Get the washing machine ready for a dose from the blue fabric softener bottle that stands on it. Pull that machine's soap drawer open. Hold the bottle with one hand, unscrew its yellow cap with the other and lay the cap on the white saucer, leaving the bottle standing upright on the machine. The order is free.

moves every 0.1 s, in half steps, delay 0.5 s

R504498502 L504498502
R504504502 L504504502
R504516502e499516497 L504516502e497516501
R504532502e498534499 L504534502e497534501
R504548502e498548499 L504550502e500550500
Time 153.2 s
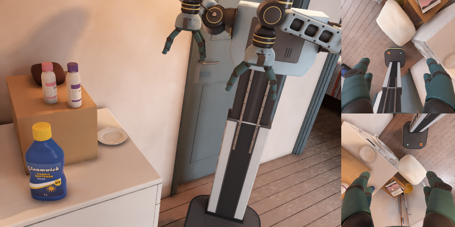C529 R522573503500600500597500474112t519434631i519566631m481566631r481434631e500516576 L572583457500600500403500526112t519566631i519434631m481434631r481566631e646546453

R502558501e498552499 L502560501e500556500
R502560501e498552499 L502560501e500556500
R503556504e498552499 L504554502e500554500
R503548504e500550500 L504548502e500550500
R503546504e500550500 L503546504e500550500
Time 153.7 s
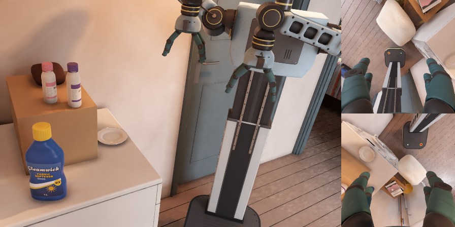C529 R522577503500600500597500474112t519434631i519566631m481566631r481434631e500521576 L572586457500600500403500526112t519566631i519434631m481434631r481566631e646550453

R504546502e501550498 L504548502e497550501
R504548502e499552497 L504548502e497552501
R504542502e501550498 L504542502e497548501
R504528502e500540500 L504528502e497534501
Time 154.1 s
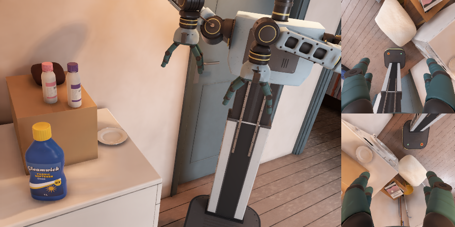C529 R522587503500600500597500474112t519434631i519566631m481566631r481434631e500530576 L571597456500600500403500526112t519566631i519434631m481434631r481566631e646560453

hold
hold
hold
R502500501t500501500i500499500m500499500r500501500
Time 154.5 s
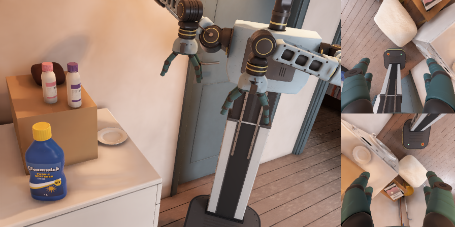C529 R522596503500600500597500474112t519434631i519566631m481566631r481434631e500539576 L572605457500600500403500526112t519566631i519434631m481434631r481566631e646568453

R499508497499504497500t500512500i500488500m500488500r500512500
R496518491496508494500
R491538482495516488500t500511500i500489500m500489500r500511500
R485558472491524482500t500510499i500490499m500490499r500510499
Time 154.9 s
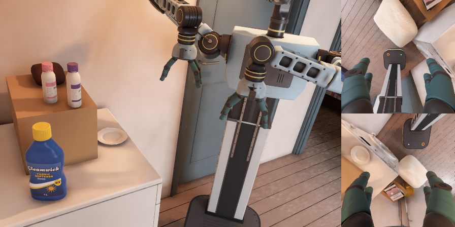C529 R522598503500600500597500474112t519434631i519566631m481566631r481434631e500542576 L572608457500600500403500526112t519566631i519434631m481434631r481566631e646570453

R480584465486534475500t500511500i500490500m500490500r500510500
R474606462482542470500t500511500i500489500m500489500r500511500
R475620465477548470500t500512500i500489500m500489500r500511500
R477628470475550469500t500512500i500489500m500489500r500511500
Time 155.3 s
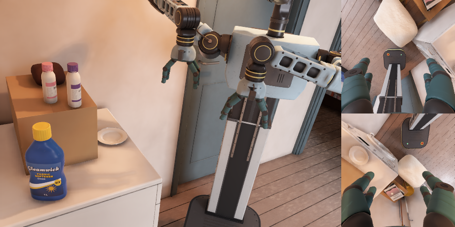C529 R521601501504600499595496470093t519446631i519555632m481555632r481445632e499543576 L572608457500600500403500526112t519566631i519434631m481434631r481566631e646570453

R481628479472552472500t500512500i500489500m500489500r500511500
R485628486468554475500t500505500i500489500m500489500r500511500 L504498502
R488622492466556478500t500505500i500495500m500495500r500505500
R492614498465556480500i500495500m500495500r500505500
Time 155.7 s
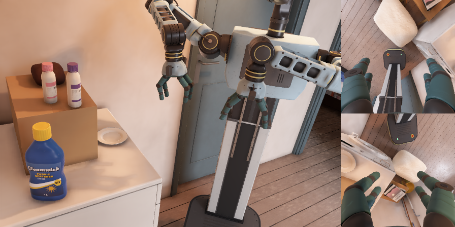C529 R517618494519597487584477451069t519458631i519544631m481544631r481456631e496547575 L572608457500600500403500526112t519566631i519434631m481434631r481566631e646570453

R496594503470548484500t500505499i500494499m500494499r500506499
R504574506473540486500t500512497i500482496m500482496r500518496e483488433
R505562507478536491500t500501500i500498500m500498500r500501500e481486414
R504564509478538491500t500497500e475512417
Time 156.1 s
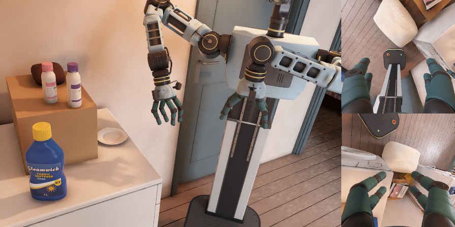C529 R514640490527589464560455434048t519468631i519532631m481532631r481468631e494550574 L572608457500600500403500526112t519566631i519434631m481434631r481566631e646570453

R499576511474548493500t500494501r500493501
R501584516471554494500
R502586523469560495500i500502500m500502500
R506584528471562496500
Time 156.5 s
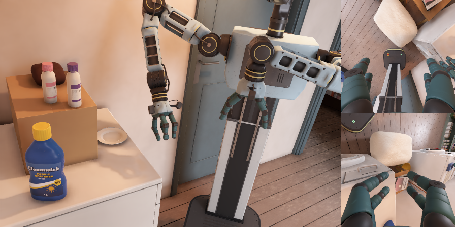C529 R514655489524579443537439430028t519477630i519522630m481522630r481478630e491550565 L571608457500600500403500526112t519566631i519434631m481434631r481566631e646570453

R512582529472564497500
R518580527474564498500
R520576526473564500500
R520574526475564501500
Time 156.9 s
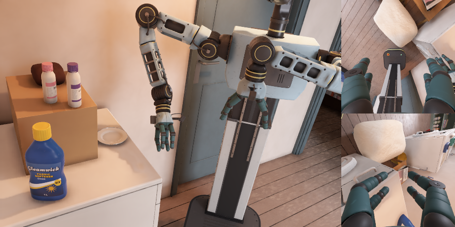C529 R514668490507567426513426434041t519472631i519528631m481528631r481472631e485565560 L572608456500600500403500526112t519566631i519434631m481434631r481566631e646570453

R520572526477564502500
R518570523478564504500
R513566518479564505500
R509558514481558506500
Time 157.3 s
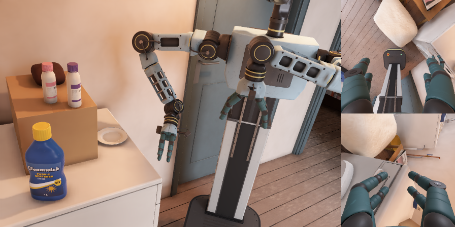C529 R515682495479554419489416447041t519471631i519529631m481529631r481471631e487592567 L572608457500600500403500526112t519566631i519434631m481434631r481566631e646570453

R504550509484550505500
R502536505487538504500
R503524504492526503500
R503514504495516502500
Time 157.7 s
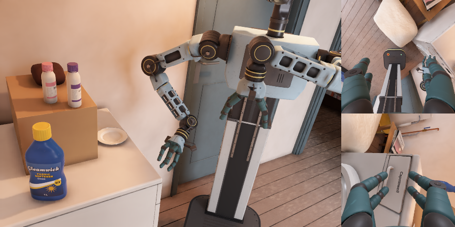C529 R516694498449542425475409466041t519471631i519529631m481529631r481471631e501617572 L572608457500600500403500526112t519566631i519434631m481434631r481566631e646570453

hold
hold
hold
hold
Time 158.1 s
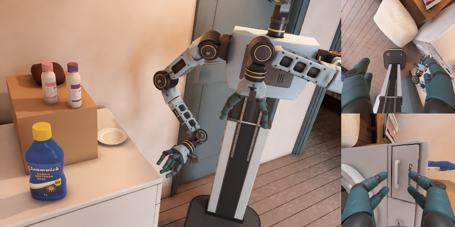C529 R516701500430535437471406481041t519471631i519529631m481529631r481471631e513629572 L572608457500600500403500526112t519566631i519434631m481434631r481566631e646570453

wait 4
R494502495t500504500i500495500m500495500r500505500
R483506485
R467514472t500504500i500495500m500495500
R458520463t500504500i500495500m500495500r500504500
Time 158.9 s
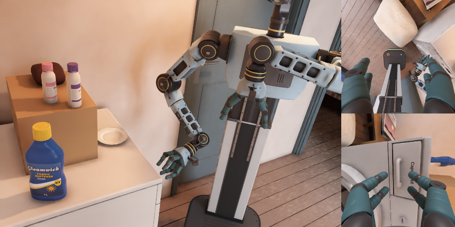C529 R516702500428534439470406483041t519471631i519529631m481529631r481471631e515631571 L572608457500600500403500526112t519566631i519434631m481434631r481566631e646570453

R460518464t500504500i500495500m500495500r500504500
R469514473501500498500t500504500i500495500m500495500r500504500
R483508485t500504500i500495500m500495500r500504500
R494502495t500504500i500495500m500495500r500504500
R497500496t500504501i500495500m500497501r500504501
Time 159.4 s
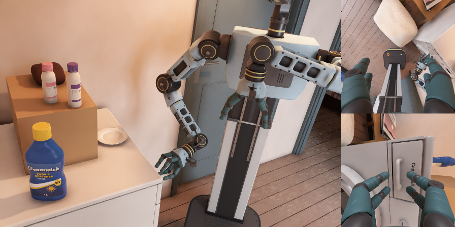C529 R512703497428534439470406483033t519475631i519524631m481524631r481476631e515631569 L572608457500600500403500526112t519566631i519434631m481434631r481566631e646570453

Rt500504500i500495500m500497501r500504500
Rt500504500i500495500m500497501r500505500
Rt500505500i500495500m500497501r500505500
Rt500504500i500495500m500497501r500505500
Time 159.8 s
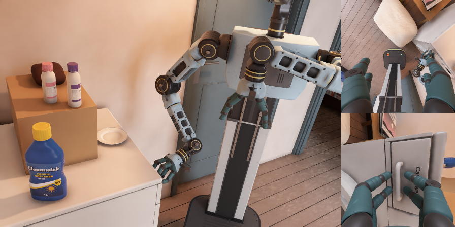C529 R507706493428534440470406483022t519480631i519519631m481517630r481480631e514632567 L572608457500600500403500526112t519566631i519434631m481434631r481566631e646570453

Rt500504500i500495500m500497501r500505500
Rt500505500i500495500m500497501r500505500
Rt500499500i500500499m500496501r500505500
Rt500499500i500500499m500501500r500505500
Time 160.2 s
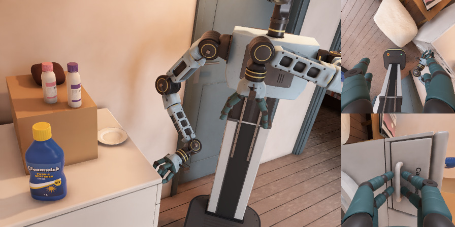C529 R507706492428534440470406483012t519485631i519513631m481511630r481485631e514632567 L572608457500600500403500526112t519566631i519434631m481434631r481566631e646570453

Rr500503500
Rt500514494i500480491m500483491r500517491
Rt500525487i500465478m500468478r500532478
R505498503t500531480i500457465m500459465r500540465
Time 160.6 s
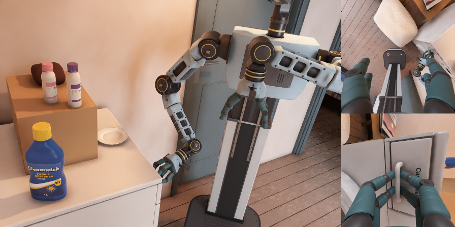C529 R507706492428534440470406483006t519488632i519510632m481508631r481490631e514632567 L572608457500600500403500526112t519566631i519434631m481434631r481566631e646570453

R513498509m500462467r500538467
R529496517i500461467m500465469r500536469
R552496531t500526483i500464468m500467472r500534471
R562496536
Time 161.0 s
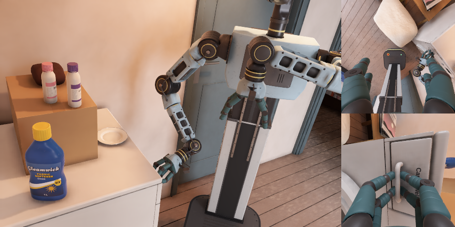C529 R507706492428534440470406483001t519490630i519508630m481504630r481494630e514632567 L571608456500600500403500526112t519566631i519434631m481434631r481566631e646570453

R570496543
R579496547499498502500
R586496551
R590496553e536514514
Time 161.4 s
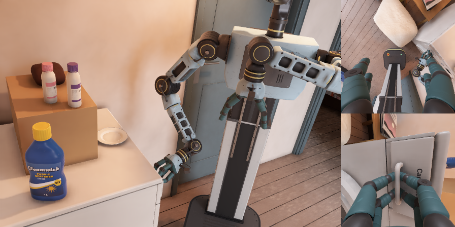C529 R510706494428535440469407482000t518493629i519504629m481500627r481497628e516632568 L572608456500600500403500526112t519566631i519434631m481434631r481566631e646570453

R590496553
R583496549
R572496544
R559496535i500464468m500466471r500536469
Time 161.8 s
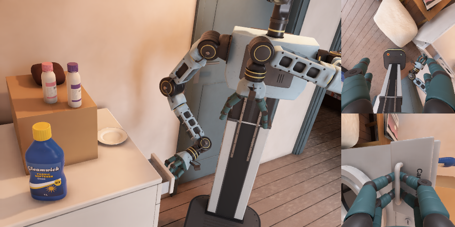C529 R522706501427535441469406482000t518493629i519503629m481500627r481497628e521635571 L571608456501600500403500526112t519566631i519434631m481434631r481566631e646570453

R541496526
R528496516
hold
hold
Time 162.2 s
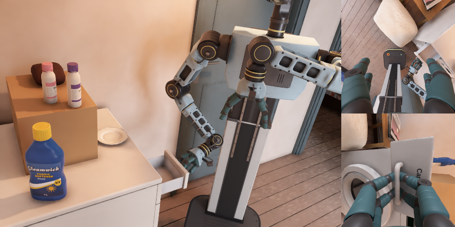C529 R536706509427535441470406482000t518493629i519503629m481500627r481494630e528637573 L572608457500600500403500526112t519566631i519434631m481434631r481566631e646570453

R503498504t500527482r500540466
hold
hold
R513494509t500521488i500471478m500473480r500533477 L501498503500504500500t500494500i500506500m500506500r500494500
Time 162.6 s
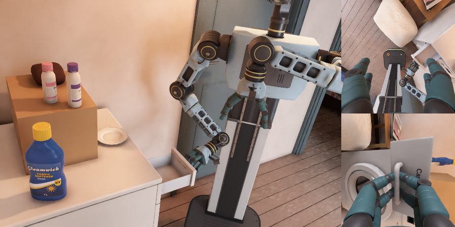C529 R542706512427535441470406482000t518493629i519503629m481500627r481493630e532638574 L572608456500600500403500526112t519566631i519434631m481434631r481566631e646570453

R526488516t500507496i500489494m500490494r500513494 L498498504498510499500t500488500i500512500m500512500r500488500e496488503
R541470521502496501500t500499500i500501500m500501500r500499500 L496494503497520501500t500488500i500512500m500512500r500488500e498476504
R553444523508496502500t500498500i500503500m500503500r500497500 L496492503497530501500t500489500i500511500m500511500r500489500
R545402509520498506500t500499499i500505500m500505500r500495500 L498488504496544500500t500489500i500511500m500511500r500489500
R523366487529498510500t500492497i500521500m500522501r500490496 L498486504495554502500t500496501i500506501m500506501r500494501
R479360458536498514500t500475499i500532501m500534503r500482495e467472528 L490488502493562501500t500485500i500523500m500523500r500476500
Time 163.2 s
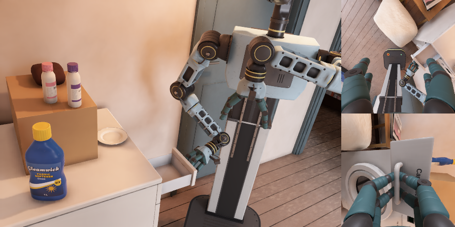C529 R542706512427535441470406482000t518492630i519503629m481500627r481492631e532638574 L571608456501600500404500527111t519563631i519436631m481436631r481564631e645570453

R444372438538498517500t500463501i500541501m500542503r500467498e476476526 L478490495494564499500t500498500i500504500m500504500r500496500
R415390425536498521500t500468501i500536501m500537502r500468500 L473490495495566497500t500489499i500516499m500516499r500484499
R398408418536498523500i500525500m500526500 L477488497494566499500t500504499i500494499m500494499r500507499
R388426416535496525500 L482486500494566499500i500494499m500494499
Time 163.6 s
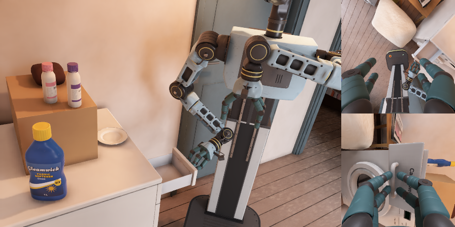C529 R548696514427538443472407475005t518486631i519507630m481504628r481481633e531636578 L570606456501600498411502546082t519548631i519450631m481450631r481550631e644567454

R385438414533496524500 L486486502493566501500
R381452412533496524500 L487486500493568501500
R375464411533496524500e446492439 L485486499494568499500
R372472412534496522500 L483486498494568499500
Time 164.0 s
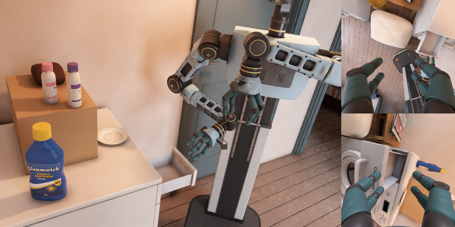C529 R539675504424543452480413454082t518449632i519547632m481546632r481451631e525633580 L566605456500600495435504576061t519540631i519463632m481463632r481537632e641566455

R370476411536496523500 L483486498494566499500
R370480413536496521500 L482486500494566499500
R370482413539494520500 L484486501494566499500
R370482413542494519500 L485486499494566499500
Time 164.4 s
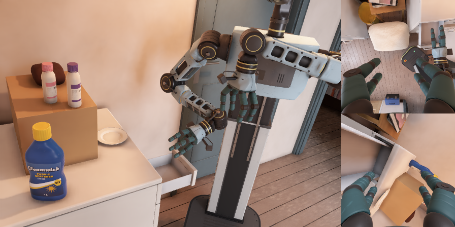C529 R518665489419542459493423437095t518444632i519555631m481556631r481444631e517632571 L563602455497600491470507595073t519545631i519456631m481456631r481545631e639564456

R369482414545494521500 L485488499494568499500
R368478416548494520500 L483488498493568501500
R369474419548494520500e474474415 L483488498493568501500
R368466421546494519500e477468414 L483486498494566499500
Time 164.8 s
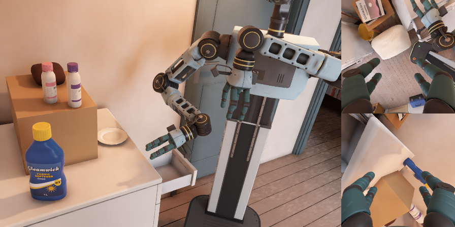C529 R495662474414539466504438421096t518444632i519556631m481556631r481444631e509630560 L559600455495599490509511599074t519545631i519455631m481455631r481545631e637563458

R369460426545494518500 L485486499494566499500
R379460433539494516500 L485488499494564499500
R394462443534494513500 L485488499494562499500
R423470458525494508500 L487488500496556500500
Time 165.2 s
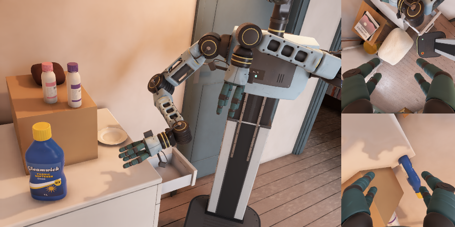C529 R472659459411536474512463408096t518444632i519556631m481556631r481444631e505627546 L556598454491599489547514587074t519545631i519455631m481455631r481545631e635562458

R448478473517496506500 L490490502496546500500
R473486486 L495492502497532501500
R489492495 L499494502497522501500
hold
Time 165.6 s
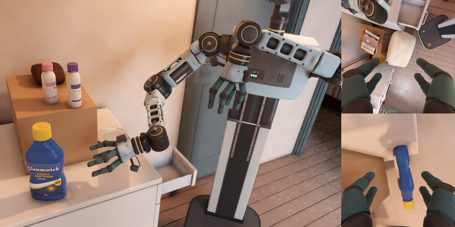C529 R450654447408532480517489402096t518444632i519556631m481556631r481444631e503622532 L552596454487599490577516562074t519545631i519455631m481455631r481545631e634562460

hold
hold
hold
hold
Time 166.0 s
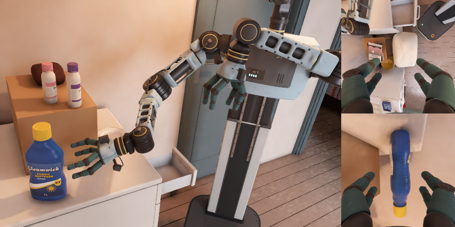C529 R441650442407531481519500402096t518444632i519556631m481556631r481444631e503620527 L550595453485598491590517539074t519545631i519455631m481455631r481545631e633562460

hold
R503496504 L505498503
hold
hold
R504498502 L504498505
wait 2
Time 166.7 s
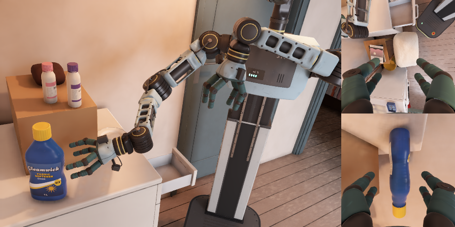C529 R441650442407531481520500402096t518444632i519556631m481556631r481444631e503620527 L550595453484598491592518536074t519545631i519455631m481455631r481545631e633561460

L504500502
R497498501t500504500i500496500m500496500r500505500
R487502498
R470508493i500496500m500496500
R449516490502500501500t500504500i500495500m500496500r500505500
R433520486i500495500m500496500r500505500
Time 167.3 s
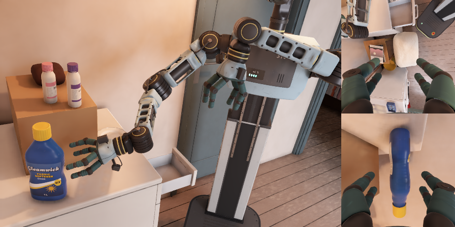C529 R441650442407531481520500402096t518444632i519556631m481556631r481444631e503620528 L550595454484598491592518536074t519545631i519455631m481455631r481545631e633561460

R423524483t500504500m500496500r500505500
R431520485t500504500i500495500m500496500r500505500
R447516489i500495500m500496500r500505500
R469508495t500504500i500495500m500495500r500505500
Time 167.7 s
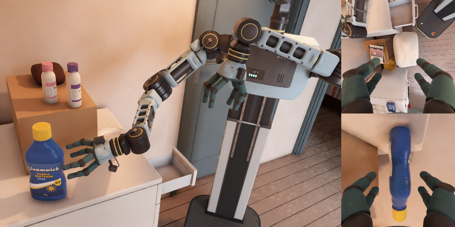C529 R436652441407531481520500402087t518448632i519552631m481552631r481449631e503619525 L550595454484598491592518536074t519545631i519455631m481455631r481545631e633562460

Rt500504500i500495500m500495500r500505500
Ri500495500m500495500r500505500
Rt500504500i500495500m500495500r500505500
Rt500504500i500495500m500495500r500505500
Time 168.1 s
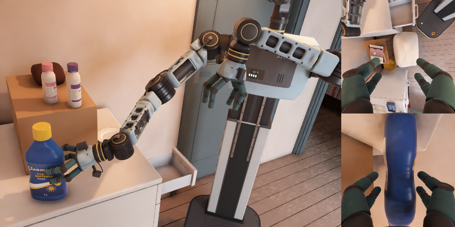C529 R423656438407531482519501402077t518453632i519546631m481548631r481454631e507615514 L550595454484598491592518536074t519545631i519455631m481455631r481545631e633562460

Rt500504500i500495500m500495500r500505500
Rt500504500i500495500m500495500r500501500
Rt500504500i500495500m500495500r500499500
Rt500504500i500500499m500501500
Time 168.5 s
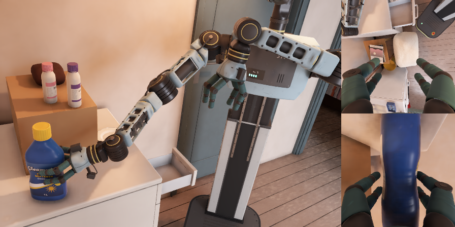C529 R421657437407531481520501402068t518457631i519541631m481542631r481460631e508614511 L550595454484598491592518536074t519545631i519455631m481455631r481545631e633561460

R503496504t500505500i500501500m500501500
Rt500505500
Rt500506499i500489499m500489499r500511499
Rt500519495i500468492m500468492r500531493
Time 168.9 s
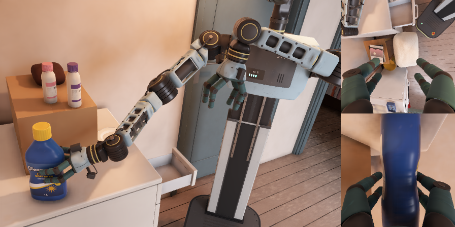C529 R421657437407531481520501402059t518462631i519537631m481538631r481460631e508614511 L550595454484598491592518536074t519545631i519455631m481455631r481545631e633562460

Rt500530490i500453481m500452481r500547483
Rt500532488i500451477m500450478r500549480
R506494505i500452478
hold
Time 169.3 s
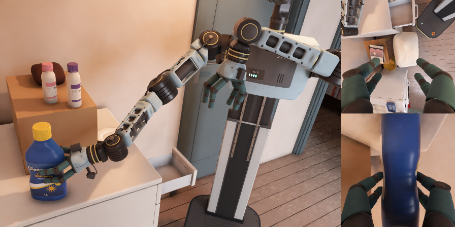C529 R421657438407531481520501402056t518465632i519537631m481539631r481461631e508614511 L550595454484598491592518536074t519545631i519455631m481455631r481545631e633562460

hold
hold
hold
R505482503
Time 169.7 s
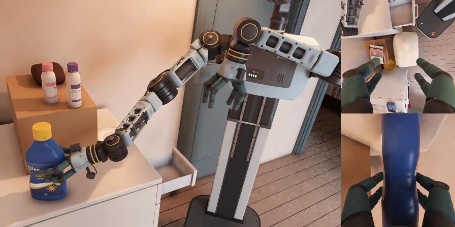C529 R421657437407531481520501402050t518468630i519533631m481535631r481464631e507614512 L550595454484598491592518536074t519545631i519455631m481455631r481545631e633562460

R512468504
R544460507499496502500
R581462513498494504500
R620470517497490505500
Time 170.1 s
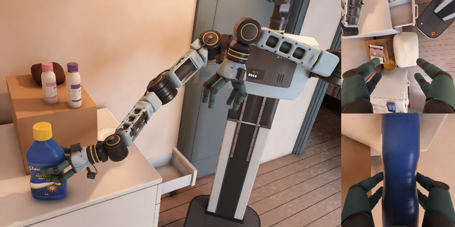C529 R421657438407531481520501402050t518468630i519533631m481535631r481464631e507614512 L550595454484598491592518536074t519545631i519455631m481455631r481545631e633562460

R646480519496488507500
R659488519498488508500e498528557 L505498503500500500500
R663494519498488508500e505526543
R665496520497488505500e513526531
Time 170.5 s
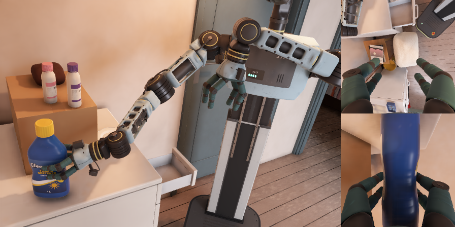C529 R427652438407531480521500402050t518468630i519533631m481535631r481464631e504617520 L550595453485598492592518536074t519545631i519455631m481455631r481545631e633562460

R663498519496488507500e521530520
R663496519496488507500e528532512
R663496519496486507500e534534504 L505498503
R666496518496486507500e542534497
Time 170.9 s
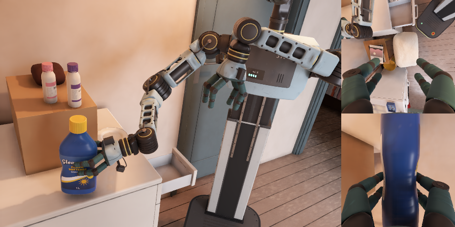C529 R452650441408527473528500404050t518468630i519533631m481535631r481464631e503622531 L550595454485598492592517536074t519545631i519455631m481455631r481545631e633562460

R666496518498486508500e548534491
R666496518498488508500e554536483
R664496517496488507500
R666496518496488507500e579544487
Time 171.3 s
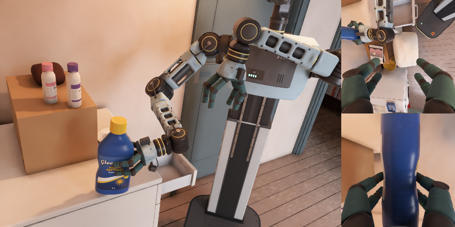C529 R480650443409523465536500407050t518468630i519533631m481535631r481464631e507627535 L550595454485598492592517536074t519545631i519455631m481455631r481545631e633562460

R663496519497486505500e602552503
R653496518497488505500e617554517
R636496516497490505500e620546526
R602496512497492505500e599532526
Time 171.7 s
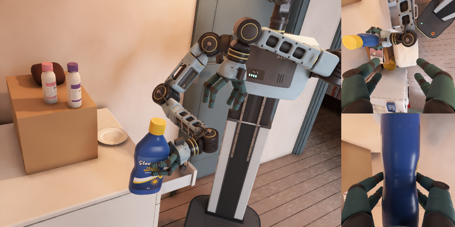C529 R508650446411519458543501410049t518468630i519533631m481535631r481464631e515633533 L550595454485598492592517536074t519545631i519455631m481455631r481545631e633562460

R570496509498494504500e572520521
R538498506e540510514
Re519504507
hold
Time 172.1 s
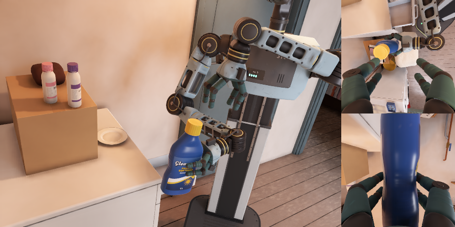C529 R534650448414516451549501413049t518468630i519533631m481535631r481464631e533642535 L550595454485598492592517536074t519545631i519455631m481455631r481545631e633561460

R504496502
hold
hold
L502510501t500494500i500505500m500505500r500495500
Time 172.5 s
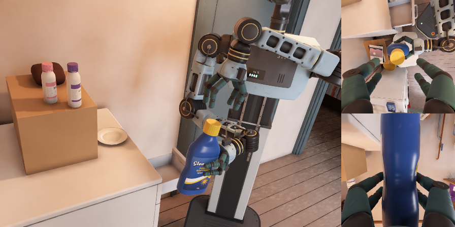C529 R543650449415515449552501414049t518468630i519533631m481535631r481464631e543644538 L551595454485598492592517536074t519545631i519455631m481455631r481545631e633561460

L498524499
Rt501530490 L495546497i500505500m500505500
L493564496t500495500i500505500m500505500r500495500
L491576495t500495500i500505500m500505500r500495500
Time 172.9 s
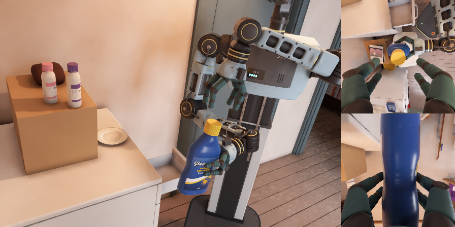C529 R543650449415514449552501414049t518468630i519533631m481535631r481464631e543644538 L550595454485598492592517536074t519545631i519455631m481455631r481545631e633561460

L491578495t500495500i500505500m500505500
L493564496t500495500i500505500m500505500r500495500
L496546498t500495500i500505500m500505500r500495500
L500526500t500495500i500505500m500505500r500495500
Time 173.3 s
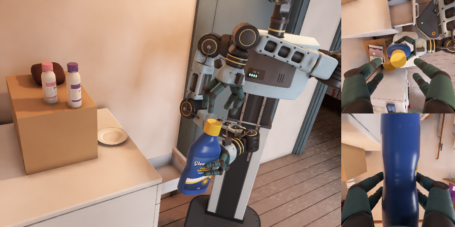C529 R543650449415515449552501414050t519468630i519533631m481535631r481464631e543644538 L549601453485598492592517536063t519539631i519460631m481460631r481540631e632565460

Lt500495500i500505500m500505500r500495500
Lt500495500i500505500m500505500r500495500
Lt500495500i500505500m500505500r500495500
Lt500495500i500505500m500505500r500495500
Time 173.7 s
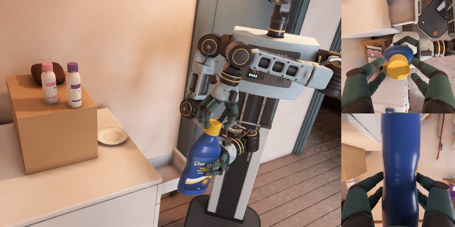C529 R543650449415515449552501414050t519468630i519533631m481535631r481464631e543644538 L548613452485598492592517536051t519533631i519465631m481465631r481535631e632570459

Lt500495500i500505500m500505500r500494500
Lt500500501i500505500m500505500r500494500
Lt500501500i500501500m500505500r500494500
Lm500500499r500494500
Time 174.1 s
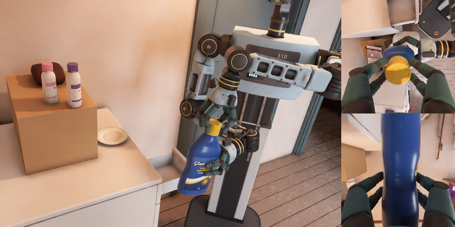C529 R543650449415514449552501414050t519468630i519533631m481535631r481464631e543644538 L547615451485598492592517536040t519527631i519471631m481471631r481530631e632571459

Lt500492498i500510498m500509498r500490498
Lt500480493i500528490m500526490r500474489
Lt500475490i500537483m500536483r500465482
L501498503502492501500i500535483
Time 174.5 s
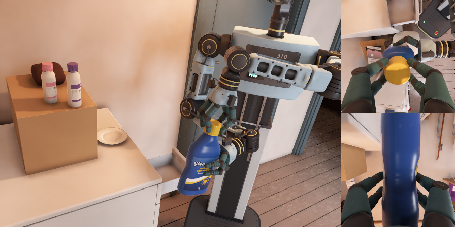C529 R543650449415515449552501414050t519468630i519533631m481535631r481464631e543644538 L547615451485598492592517536036t519526632i519474631m481475631r481524632e632571459

L501498503504478502500m500533484
R501498503499500502500 L501498503507456504500t499477490i500536481m500535482r500465481
L503498504511434505500t499474488i500540478m500539478r500462477
L504498502514410507500t500471486i500543474m500542474r500459473
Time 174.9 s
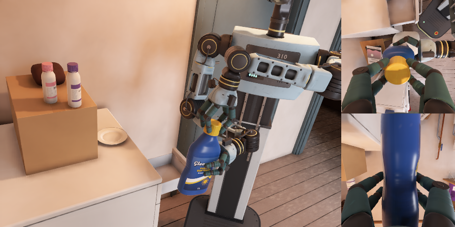C529 R543649449415515449552501414050t519468630i519533631m481535631r481464631e543644538 L547615451485598492592517536030t519522630i519476631m481477631r481521631e632571459

L504496502517390511500t500470485i500544472m500544472r500457472
L504496502519378512500
R504496502 L504496502519374512500m500543473e500510500
L504496502520372510500
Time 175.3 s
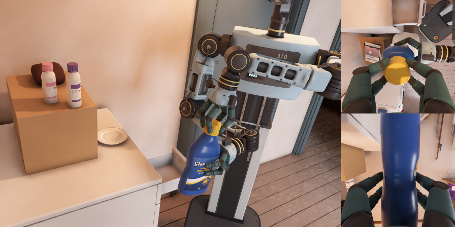C529 R543650449416515448553501415049t519468630i519533631m481535631r481464631e542644538 L547615452485599492582517555029t519522630i519477631m481477631r481521631e632571459

L503496504521372511500
L503496504521372511500
L503498504520372513500
L504498502519374512500
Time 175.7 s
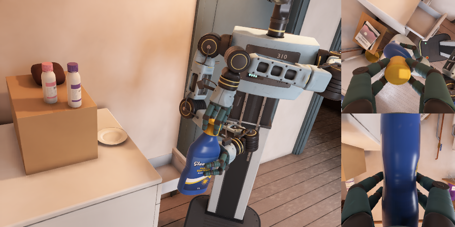C529 R543650449415514449552501415049t519468630i519533631m481535631r481464631e543644538 L547615451485598491529513595029t520521630i519477631m481478630r481521631e632571459

L504498502519374512500
L504496502520374513500
L502496501520372513500
L502496501520372513500
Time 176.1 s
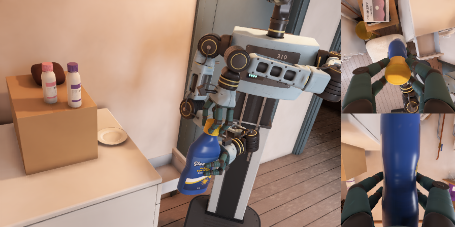C529 R543649449415514449552502414049t519468630i519533631m481535631r481464631e543645538 L547615452485599492454501589029t520521630i519477631m481478630r481521631e631572459

L502498501520372513500e496510500
L504498502519374512500
L503498504519374512500
L503498504519374512500
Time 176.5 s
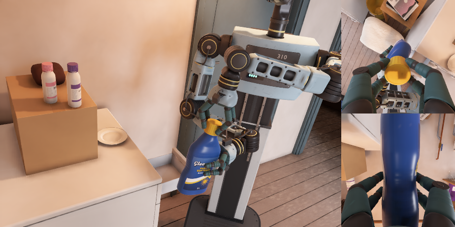C529 R543649449415514449552502414049t519468630i519533631m481535631r481464631e543645538 L547615452485599492406489533028t520521630i519477631m481478630r481521631e631573459

Rt499529491i501453478r501547480 L504498502519372512500
L504498502519372512500
L502498501519374512500
L502498501519374512500e497516501
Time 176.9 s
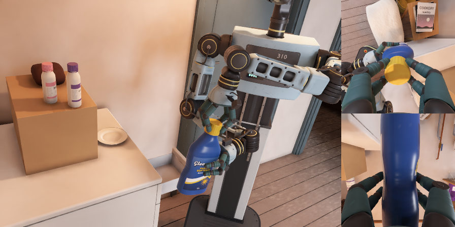C529 R543649449415514449552502414049t519468630i519533631m481535631r481464631e543644538 L547615452486599492410483459028t520521630i519477631m481478630r481521631e631574459

L504498502519374512500
L503498504519372512500
L503498504519372512500
L503498504517378511500
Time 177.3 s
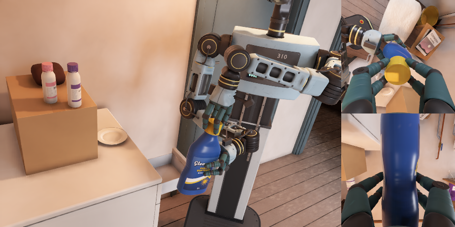C529 R543650449415514449552501414049t518468630i519533631m481535631r481464631e543644538 L547614452485599492465487407028t520521630i519477631m481478630r481521631e631575459

L504498502515390510500
L504496502512416508500t499472487i501544472m501543473r501457472
L504492502507452504500
L503490504504480502500
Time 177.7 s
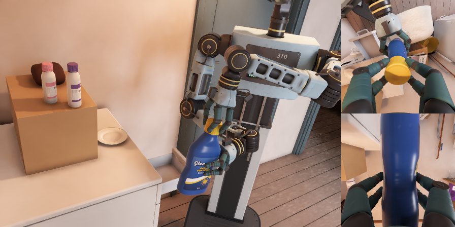C529 R543650449415514449552501414049t518468630i519533631m481534631r481464631e543644538 L547614452485599492539499408028t520521630i519477631m481478630r481521631e630577459

L503492504
hold
hold
hold
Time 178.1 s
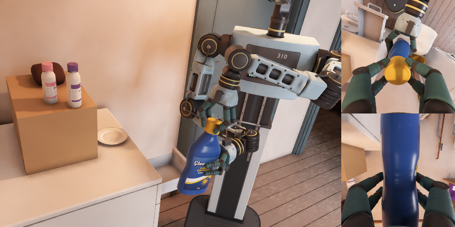C529 R543650449415514449552501414049t518468630i519533631m481535631r481464631e543644538 L548614451485598491580507441028t520521630i519477631m481478630r481521631e630578459

L504502502
L502506501i501544472m501543473r501457472
Li501544472m501543473r501457472
Lt498472487i501544472m501543473r501457472
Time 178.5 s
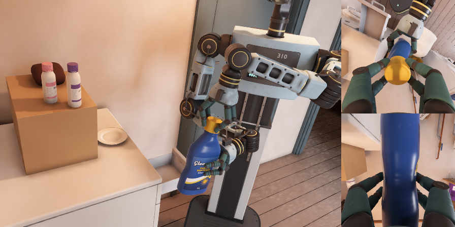C529 R543649449415514449552501414049t518468630i519533631m481535631r481464631e543644538 L547613452485598492581508443028t520521630i519477631m481478630r481521631e630578460

L503500504i501544472m501543473r501457472
Li501544472m501543473r501458473
Li501544472m501543473r501458473
Li501544472m501543473r501458473
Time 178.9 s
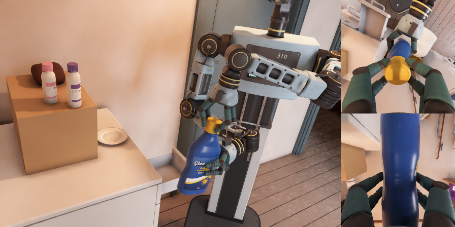C529 R543649449415514449552501414049t518468630i519533631m481535631r481464631e543644538 L547614451485598492581508442028t520521630i519477631m481478630r481521631e630578460

Lt499485495i501526490m501525490r501476490
Lt501500500i500499500m500500501r500499500
L504496502t500502500i500498500m500498500r500502500
Lt500504500i500496500m500496500r500504500
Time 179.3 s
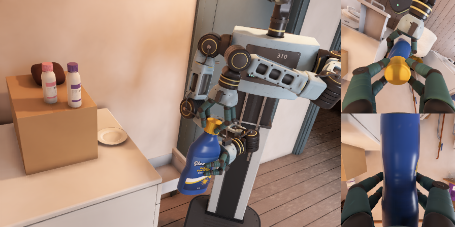C529 R543649449415514449552501414049t518468630i519533631m481535631r481464631e543644538 L547614452485598492581508442029t519521630i519477631m481478630r481521631e630578460

L503492504t499510501i500491500m500490500r500512500
L504486505t499522500i500480499m500479499r500523499
L506470505
L511450505t500511500i500489500m500488500r500512500
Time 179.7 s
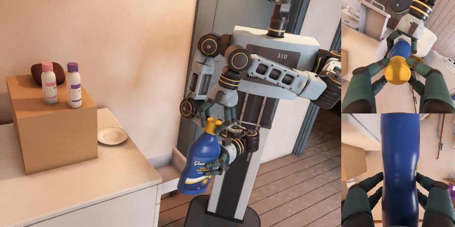C529 R543650449415514449552501414049t518468630i519533631m481535631r481464631e543644538 L547614452485598492581508442033t520523630i519474631m481476631r481523631e630578460

R495498504 L514436507t500502500i500497500m500496500
R484498510500502500500 L515430510e502452501
R460498520502506496500 L513436509r500499500e504450502
R433496531501512494500 L510450507e505456503
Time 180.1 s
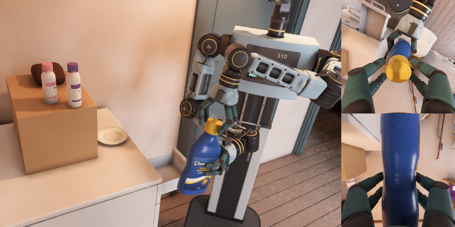C529 R543650449415514449552501414049t518468630i519533631m481535631r481464631e543644538 L548612452485598492581508442065t519541631i519460631m481460631r481540631e630577460

R404496543502516492500 L506466505
R380498553503520490500
R366498559505522491500
R358496562505524491500
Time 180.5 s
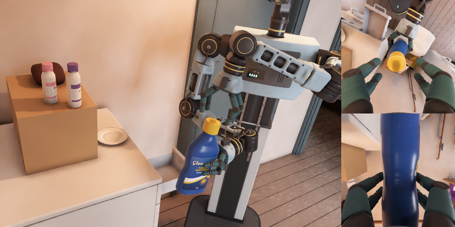C529 R540650450415515450551501414049t518468630i519533631m481535631r481464631e541644539 L550601453485598492581508442071t519543631i519456631m481456631r481544631e631570460

R358496562503524490500
R358496562503524490500e437470548
R369502558503522490500
R386512551505520491500
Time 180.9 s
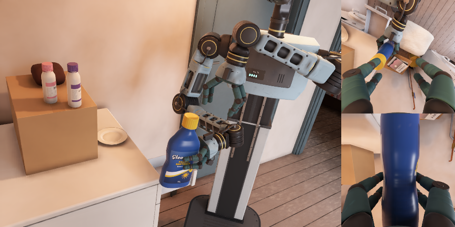C529 R520650458411521459542500409050t518468630i519533631m481535631r481464631e532643547 L550597453485598492581508442071t519543631i519456631m481456631r481543631e631567460

R417524538503516495500
R451530524502510496500
R480526512
R495516506
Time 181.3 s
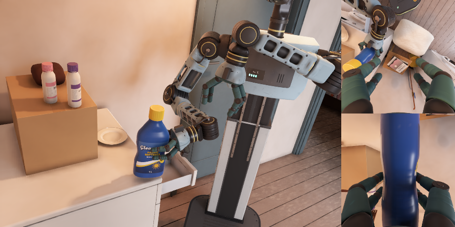C529 R496651469408528472529500404050t518468630i519533631m481535631r481464631e521638557 L550597453485598492581508442071t519543631i519456631m481456631r481543631e631567460

hold
hold
hold
R504496502
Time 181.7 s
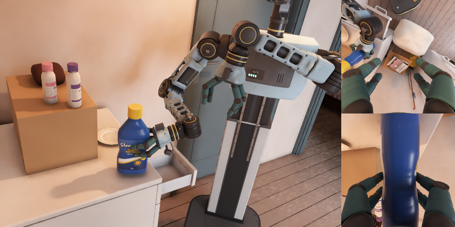C529 R484656474407531479523500403050t518468630i519533631m481535631r481464631e519636560 L550597453485598492581508442071t519543631i519456631m481456631r481543631e631567460

hold
hold
hold
hold
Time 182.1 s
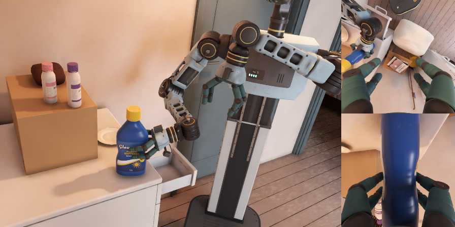C529 R484657474407531479522500403050t518468630i519533631m481535631r481464631e519636561 L550597453485598492581508442071t519543631i519456631m481456631r481543631e631567460

hold
R504498500t500515497i500474493m500474493r500526494
Rt500501500i500501500m500500499r500501500
Rt500498500i500502500m500502500r500498500
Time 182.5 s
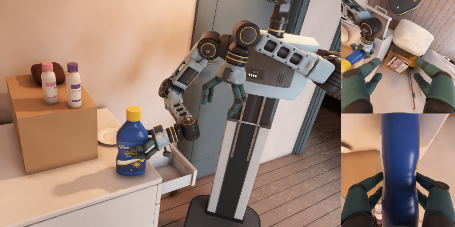C529 R484657474407531479522500403050t518468630i519533631m481535631r481464631e519636561 L550597453485598492581508442071t519543631i519456631m481456631r481543631e631567460

R505496503t500497500i500504500m500504500r500496500
R513492505t500490500i500509500m500508500r500491500
R528486507t500482500i500517500m500516500r500484500
R555474515t501485500i500515500m500516500r500488500
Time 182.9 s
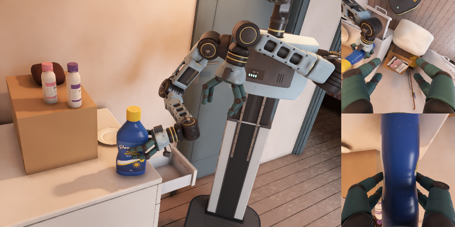C529 R484657474407531479522500403052t518466630i519534631m481536631r481463631e519636560 L550597453485598492581508442071t519543631i519456631m481456631r481543631e631567460

R581464517t501492500i500508500m500508500r500494500
R605452514502494496500t501499500m500501500e554526501
R615442503505486494500r500501500e580534498
R610436478511472488500m500498500e570530486
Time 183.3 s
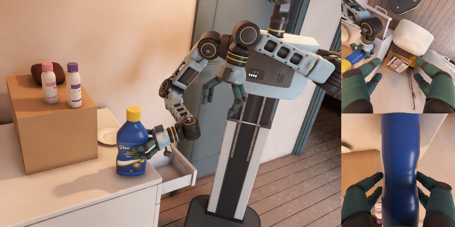C529 R486656474407531479522500403070t518457631i519543631m481544631r481455631e519637561 L550597453485598492581508442071t519543631i519456631m481456631r481543631e631567460

R593434455518460482500e542518467
R561434439523450481500
R528432433526444480500
R498426434527440482500
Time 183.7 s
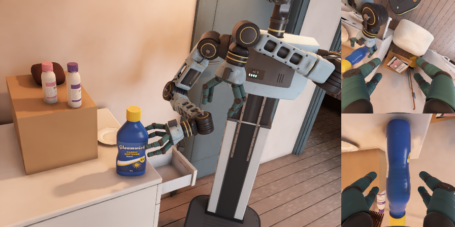C529 R502649476409533476526501403086t519449631i519551631m481552631r481449631e527640561 L550597453485598492581508442071t519543631i519456631m481456631r481543631e631567460

R482420439528440485500
R471414447531440487500
R467410456536442487500
R462408469539446486500e433452398
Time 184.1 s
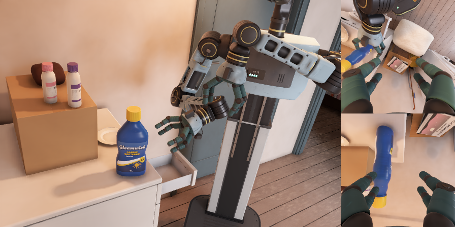C529 R514638467422547459550509414086t519449631i519551631m481551631r481449631e531642555 L550597453485598492581508442071t519543631i519456631m481456631r481543631e631567460

R460410482542450483500e378404417
R453418500548456482500e333352457
R444428521553464480500e335324494
R436444541558472476500e368324520
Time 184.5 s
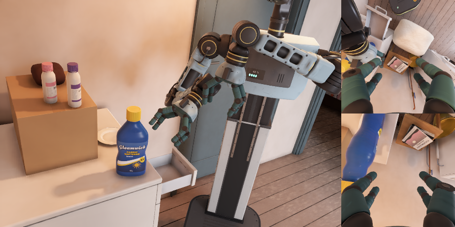C529 R509625457444563446577517439086t519449631i519551631m481551631r481449631e523639542 L550597453485598492581508442071t519543631i519456631m481456631r481543631e631567460

R432456553559476472500e407344533
R433470560557480468500e435364539
R436480564554482469500e456382538
R443488563547486470500e471406539
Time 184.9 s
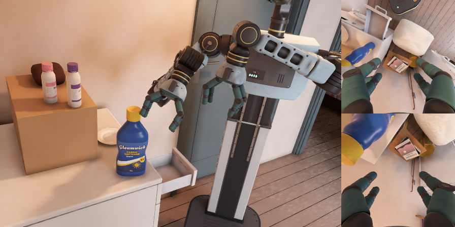C529 R502612454465581453592521468086t519449631i519551631m481551631r481449631e500619532 L550597453485598492581508442071t519543631i519456631m481456631r481543631e631567460

R450494558536488474500e482422531
R465496545526492480500e490448524
R479498532516496486500e494464515
R491498518510498494500
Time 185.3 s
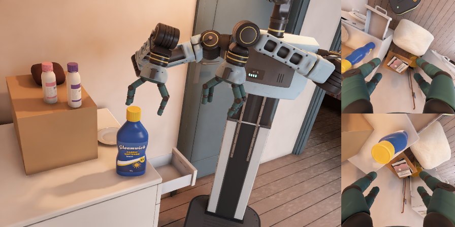C529 R490606464485597481598513487086t519449631i519551631m481551631r481449631e486594538 L550597453485598492581508442071t519543631i519456631m481456631r481543631e632567460

hold
hold
R504500502500500500500
hold
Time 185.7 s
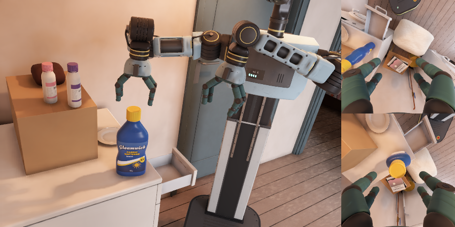C529 R483605473499600498600501495086t519449631i519551631m481551631r481449631e484583543 L550597453485598492581508442071t519543631i519456631m481456631r481543631e631567460

hold
hold
hold
R504506502t500506500i500494500m500495500r500505500
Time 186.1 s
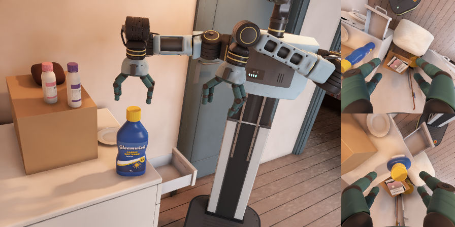C529 R483605474500600500600500495086t519449631i519551631m481551631r481449631e484582543 L550597453485598492581508442071t519543631i519456631m481456631r481543631e632567460

R504516502
R504534502t500506500m500495500
R504548502t500506500i500494500m500495500r500505500
R505558503t500506500i500494500m500495500r500505500
R505560503t500506500m500495500r500505500
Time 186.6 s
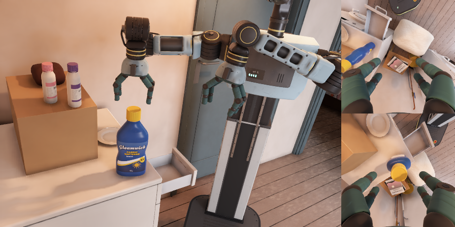C529 R483606474500600500600500495084t519450631i519550631m481550631r481450631e484582543 L550597453485598492581508442071t519543631i519456631m481456631r481543631e632567460

R505548503t500505500i500495500m500495500r500505500
R504534502t500505500i500495500m500495500r500505500
R504518502t500505500i500495500m500495500r500505500
Rt500505500i500495500m500495500r500505500
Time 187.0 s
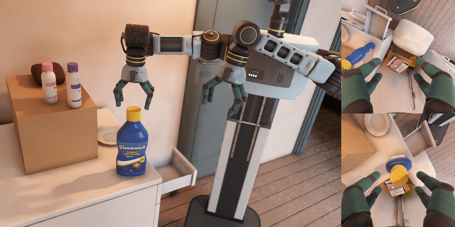C529 R483613474500600500600500495069t519458631i519543631m481544631r481456631e484583546 L550597453485598492581508442071t519543631i519456631m481456631r481543631e632567460

Rt500505500i500495500m500495500r500505500
Rt500505500i500495500m500495500r500505500
Rt500505500i500495500m500495500r500505500
Rt500505500i500495500m500495500r500505500
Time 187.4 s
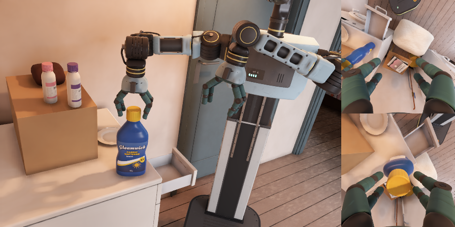C529 R483621474500600501600500495058t519464631i519538631m481539631r481461631e484583548 L550597453485598492581508442071t519543631i519456631m481456631r481543631e632567460

Rt500505500i500495500m500495500r500505500
Rt500505500i500495500m500495500r500505500
Rt500505500i500495500m500495500r500505500
Rt500505500i500495500m500495500r500505500
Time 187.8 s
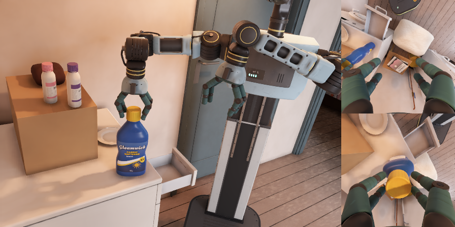C529 R483621474500600500600500495047t519470631i519533631m481534631r481466631e484583548 L550597453485598492581508442071t519543631i519456631m481456631r481543631e632567460

Rt500505500i500495500m500495500r500505500
Rt500499500i500499500m500495500r500505500
Rm500501500r500505500
Ri500501500m500501500r500505500
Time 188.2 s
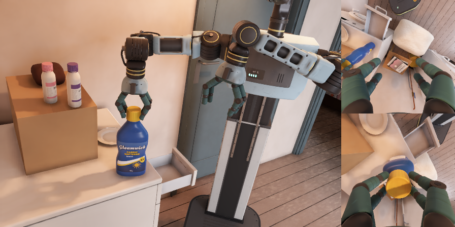C529 R483621474500600500600500495036t519476631i519528631m481529631r481471631e484583548 L550597453485598492581508442071t519543631i519456631m481456631r481543631e632567460

Rt500505499i500495499m500495499r500504499
Rt500508498i500489497m500489497r500509497
Ri500490498m500490498
R504496502i500489497m500489497r500510497
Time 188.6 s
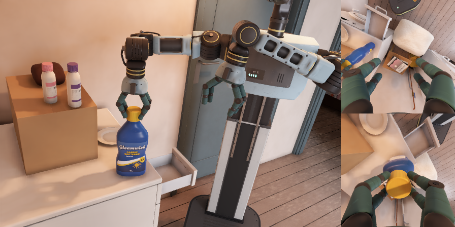C529 R483621474500600500600500495035t519476631i519526631m481526631r481475631e484583548 L550597453485598492581508442071t519543631i519456631m481456631r481543631e632567460

R504486502
R504472502t500506498
R504454502
R503438504t499507498r500510497
R494436517500504500500
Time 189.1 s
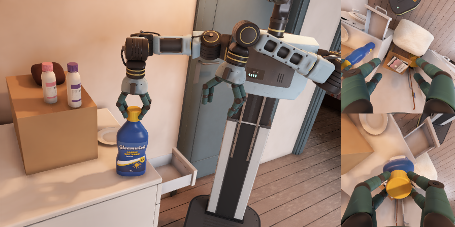C529 R483621474500600500600500495031t519478631i519525631m481525631r481477631e484583548 L550597453485598492581508442071t519543631i519456631m481456631r481543631e632567460

R480444535498508499500i500488497m500488497r500511496
R461474568498516499500t500508498i500487496m500487496r500512496
R444508595499524497500i500486496
R440546608502532496500m500486496
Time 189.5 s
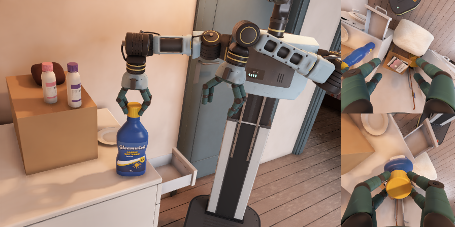C529 R483614474500600500600500495031t519478630i519525631m481525631r481477631e484583547 L550597453485598492581508442071t519543631i519456631m481456631r481543631e632567460

R443576606504536497500r500512496e525438605
R451598596505538498500e526454581
R459614585505536498500e523466557
R462622577505534498500
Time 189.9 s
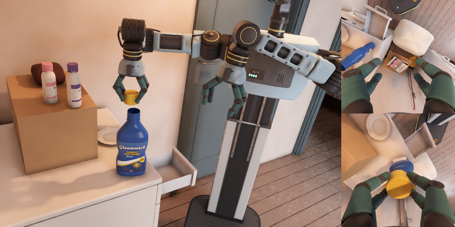C529 R477609483501600499599499487030t519478630i519525631m481525631r481478631e484577556 L550597453485598492581508442071t519543631i519456631m481456631r481543631e631567460

R467626577504532500500
R469626578502534501500
R470626579500534504500
R473624583497534505500
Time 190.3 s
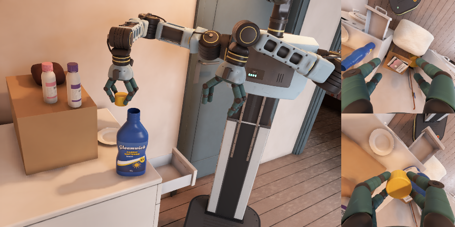C529 R468625500503600501594498466030t519478630i519524631m481525631r481478631e488568572 L550597453485598492581508442071t519543631i519456631m481456631r481543631e632567460

R476620582497532505500
R480610573497526505500
R486598558497520505500
R492576537500512504500
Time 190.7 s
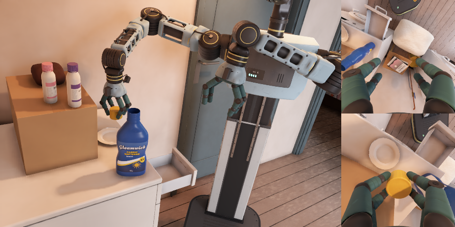C529 R462647512504600502585498448030t519478630i519524631m481525631r481478631e490565576 L550597453485598492581508442071t519543631i519456631m481456631r481543631e632567460

R497552519
R501528507
R504510502499502502500
hold
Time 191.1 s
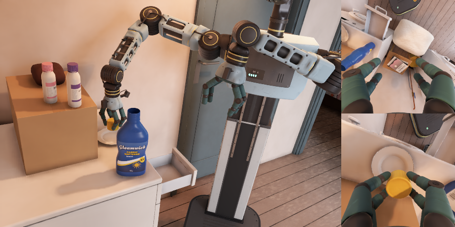C529 R458667525501600500575499434030t519478630i519524631m481525631r481478631e490565576 L550597453485598492581508442071t519543631i519456631m481456631r481543631e632567460

hold
hold
hold
hold
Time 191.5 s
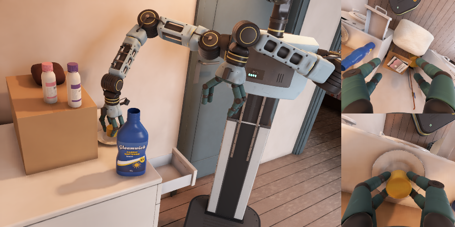C529 R457674527500600501573500432030t519478630i519524631m481525631r481478631e489568574 L550597453485598492581508442071t519543631i519456631m481456631r481543631e632567460

R502498501
R500498500
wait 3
R504504502
R504508502
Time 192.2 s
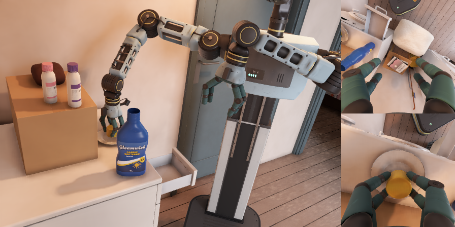C529 R457674527500600500573500432030t519478630i519524631m481525631r481478631e489568574 L550597453485598492581508442071t519543631i519456631m481456631r481543631e632567460

R504512502
R502514501
R501514503
R503512504
R504508502
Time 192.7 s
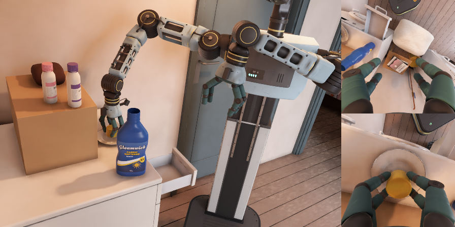C529 R457675527500600500573500432030t519478630i519524631m481525631r481478631e489568574 L550597453485598492581508442071t519543631i519456631m481456631r481543631e632567460

hold
hold
R502498501t500506499i500490498m500490498r500509498
Rt500502499i500497499m500497499r500503499
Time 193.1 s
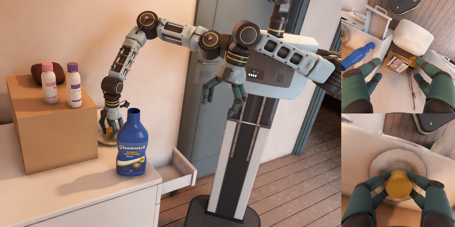C529 R457678527500600500573500432030t519478630i519524631m481525631r481478631e488569573 L550597453485598492581508442071t519543631i519456631m481456631r481543631e632567460

Rt500499500i500501500m500501500r500499500
R502496501t500497500i500503500m500503500r500497500
R504490502t500495500i500505500m500505500r500495500
R504480502t500484500i500515500m500515500r500485500
R504462502r500485500
R502444501t499490500i500508500m500508500r500490500
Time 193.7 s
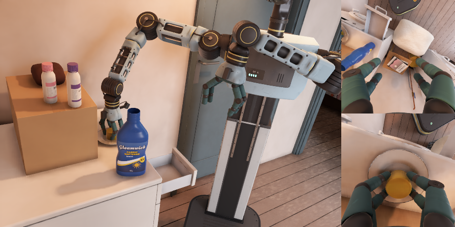C529 R457678527500600500573500432032t519477630i519525631m481526631r481477631e488570573 L550597453485598492581508442071t519543631i519456631m481456631r481543631e632567460

R502424501
R502410501
R502410501
R504422502
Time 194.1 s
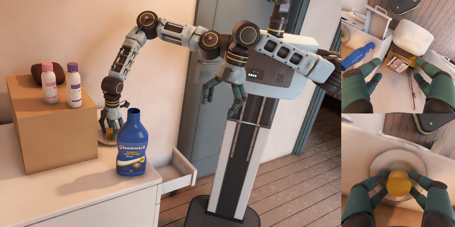C529 R457675527500600500573500432055t519465631i519536631m481536631r481466631e489568574 L550597453485598492581508442071t519543631i519456631m481456631r481543631e632567460

R504442502
R502460501e509496514
hold
hold
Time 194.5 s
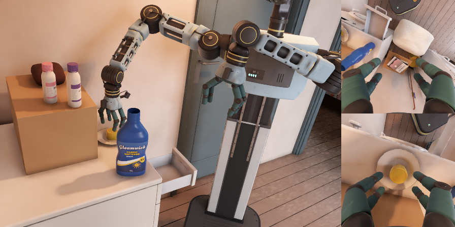C529 R457662527500600500573500432061t518462631i519539631m481539631r481462631e492562579 L550597453485598492581508442071t519543631i519456631m481456631r481543631e632567460

R502496501
hold
hold
hold
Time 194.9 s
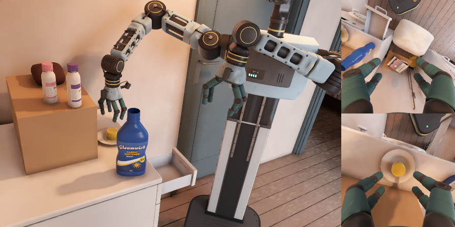C529 R457654527500600500573500432061t518462631i519538631m481539631r481462631e494559582 L550597453485598492581508442071t519543631i519456631m481456631r481543631e631567460

hold
hold
hold
hold
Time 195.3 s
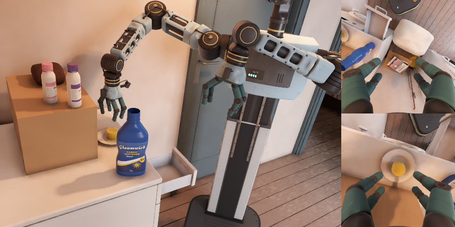C529 R457653527500600500573500432061t518462631i519538631m481539631r481462631e494560582 L550597453485598492581508442071t519543631i519456631m481456631r481543631e632567460

hold
hold
hold
hold
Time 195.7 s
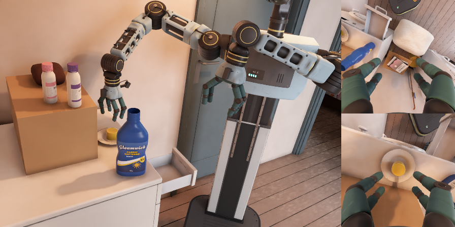C529 R457653527500600500573500432061t518462631i519538631m481539631r481462631e494560582 L550597453485598492581508442071t519543631i519456631m481456631r481543631e632567460

done
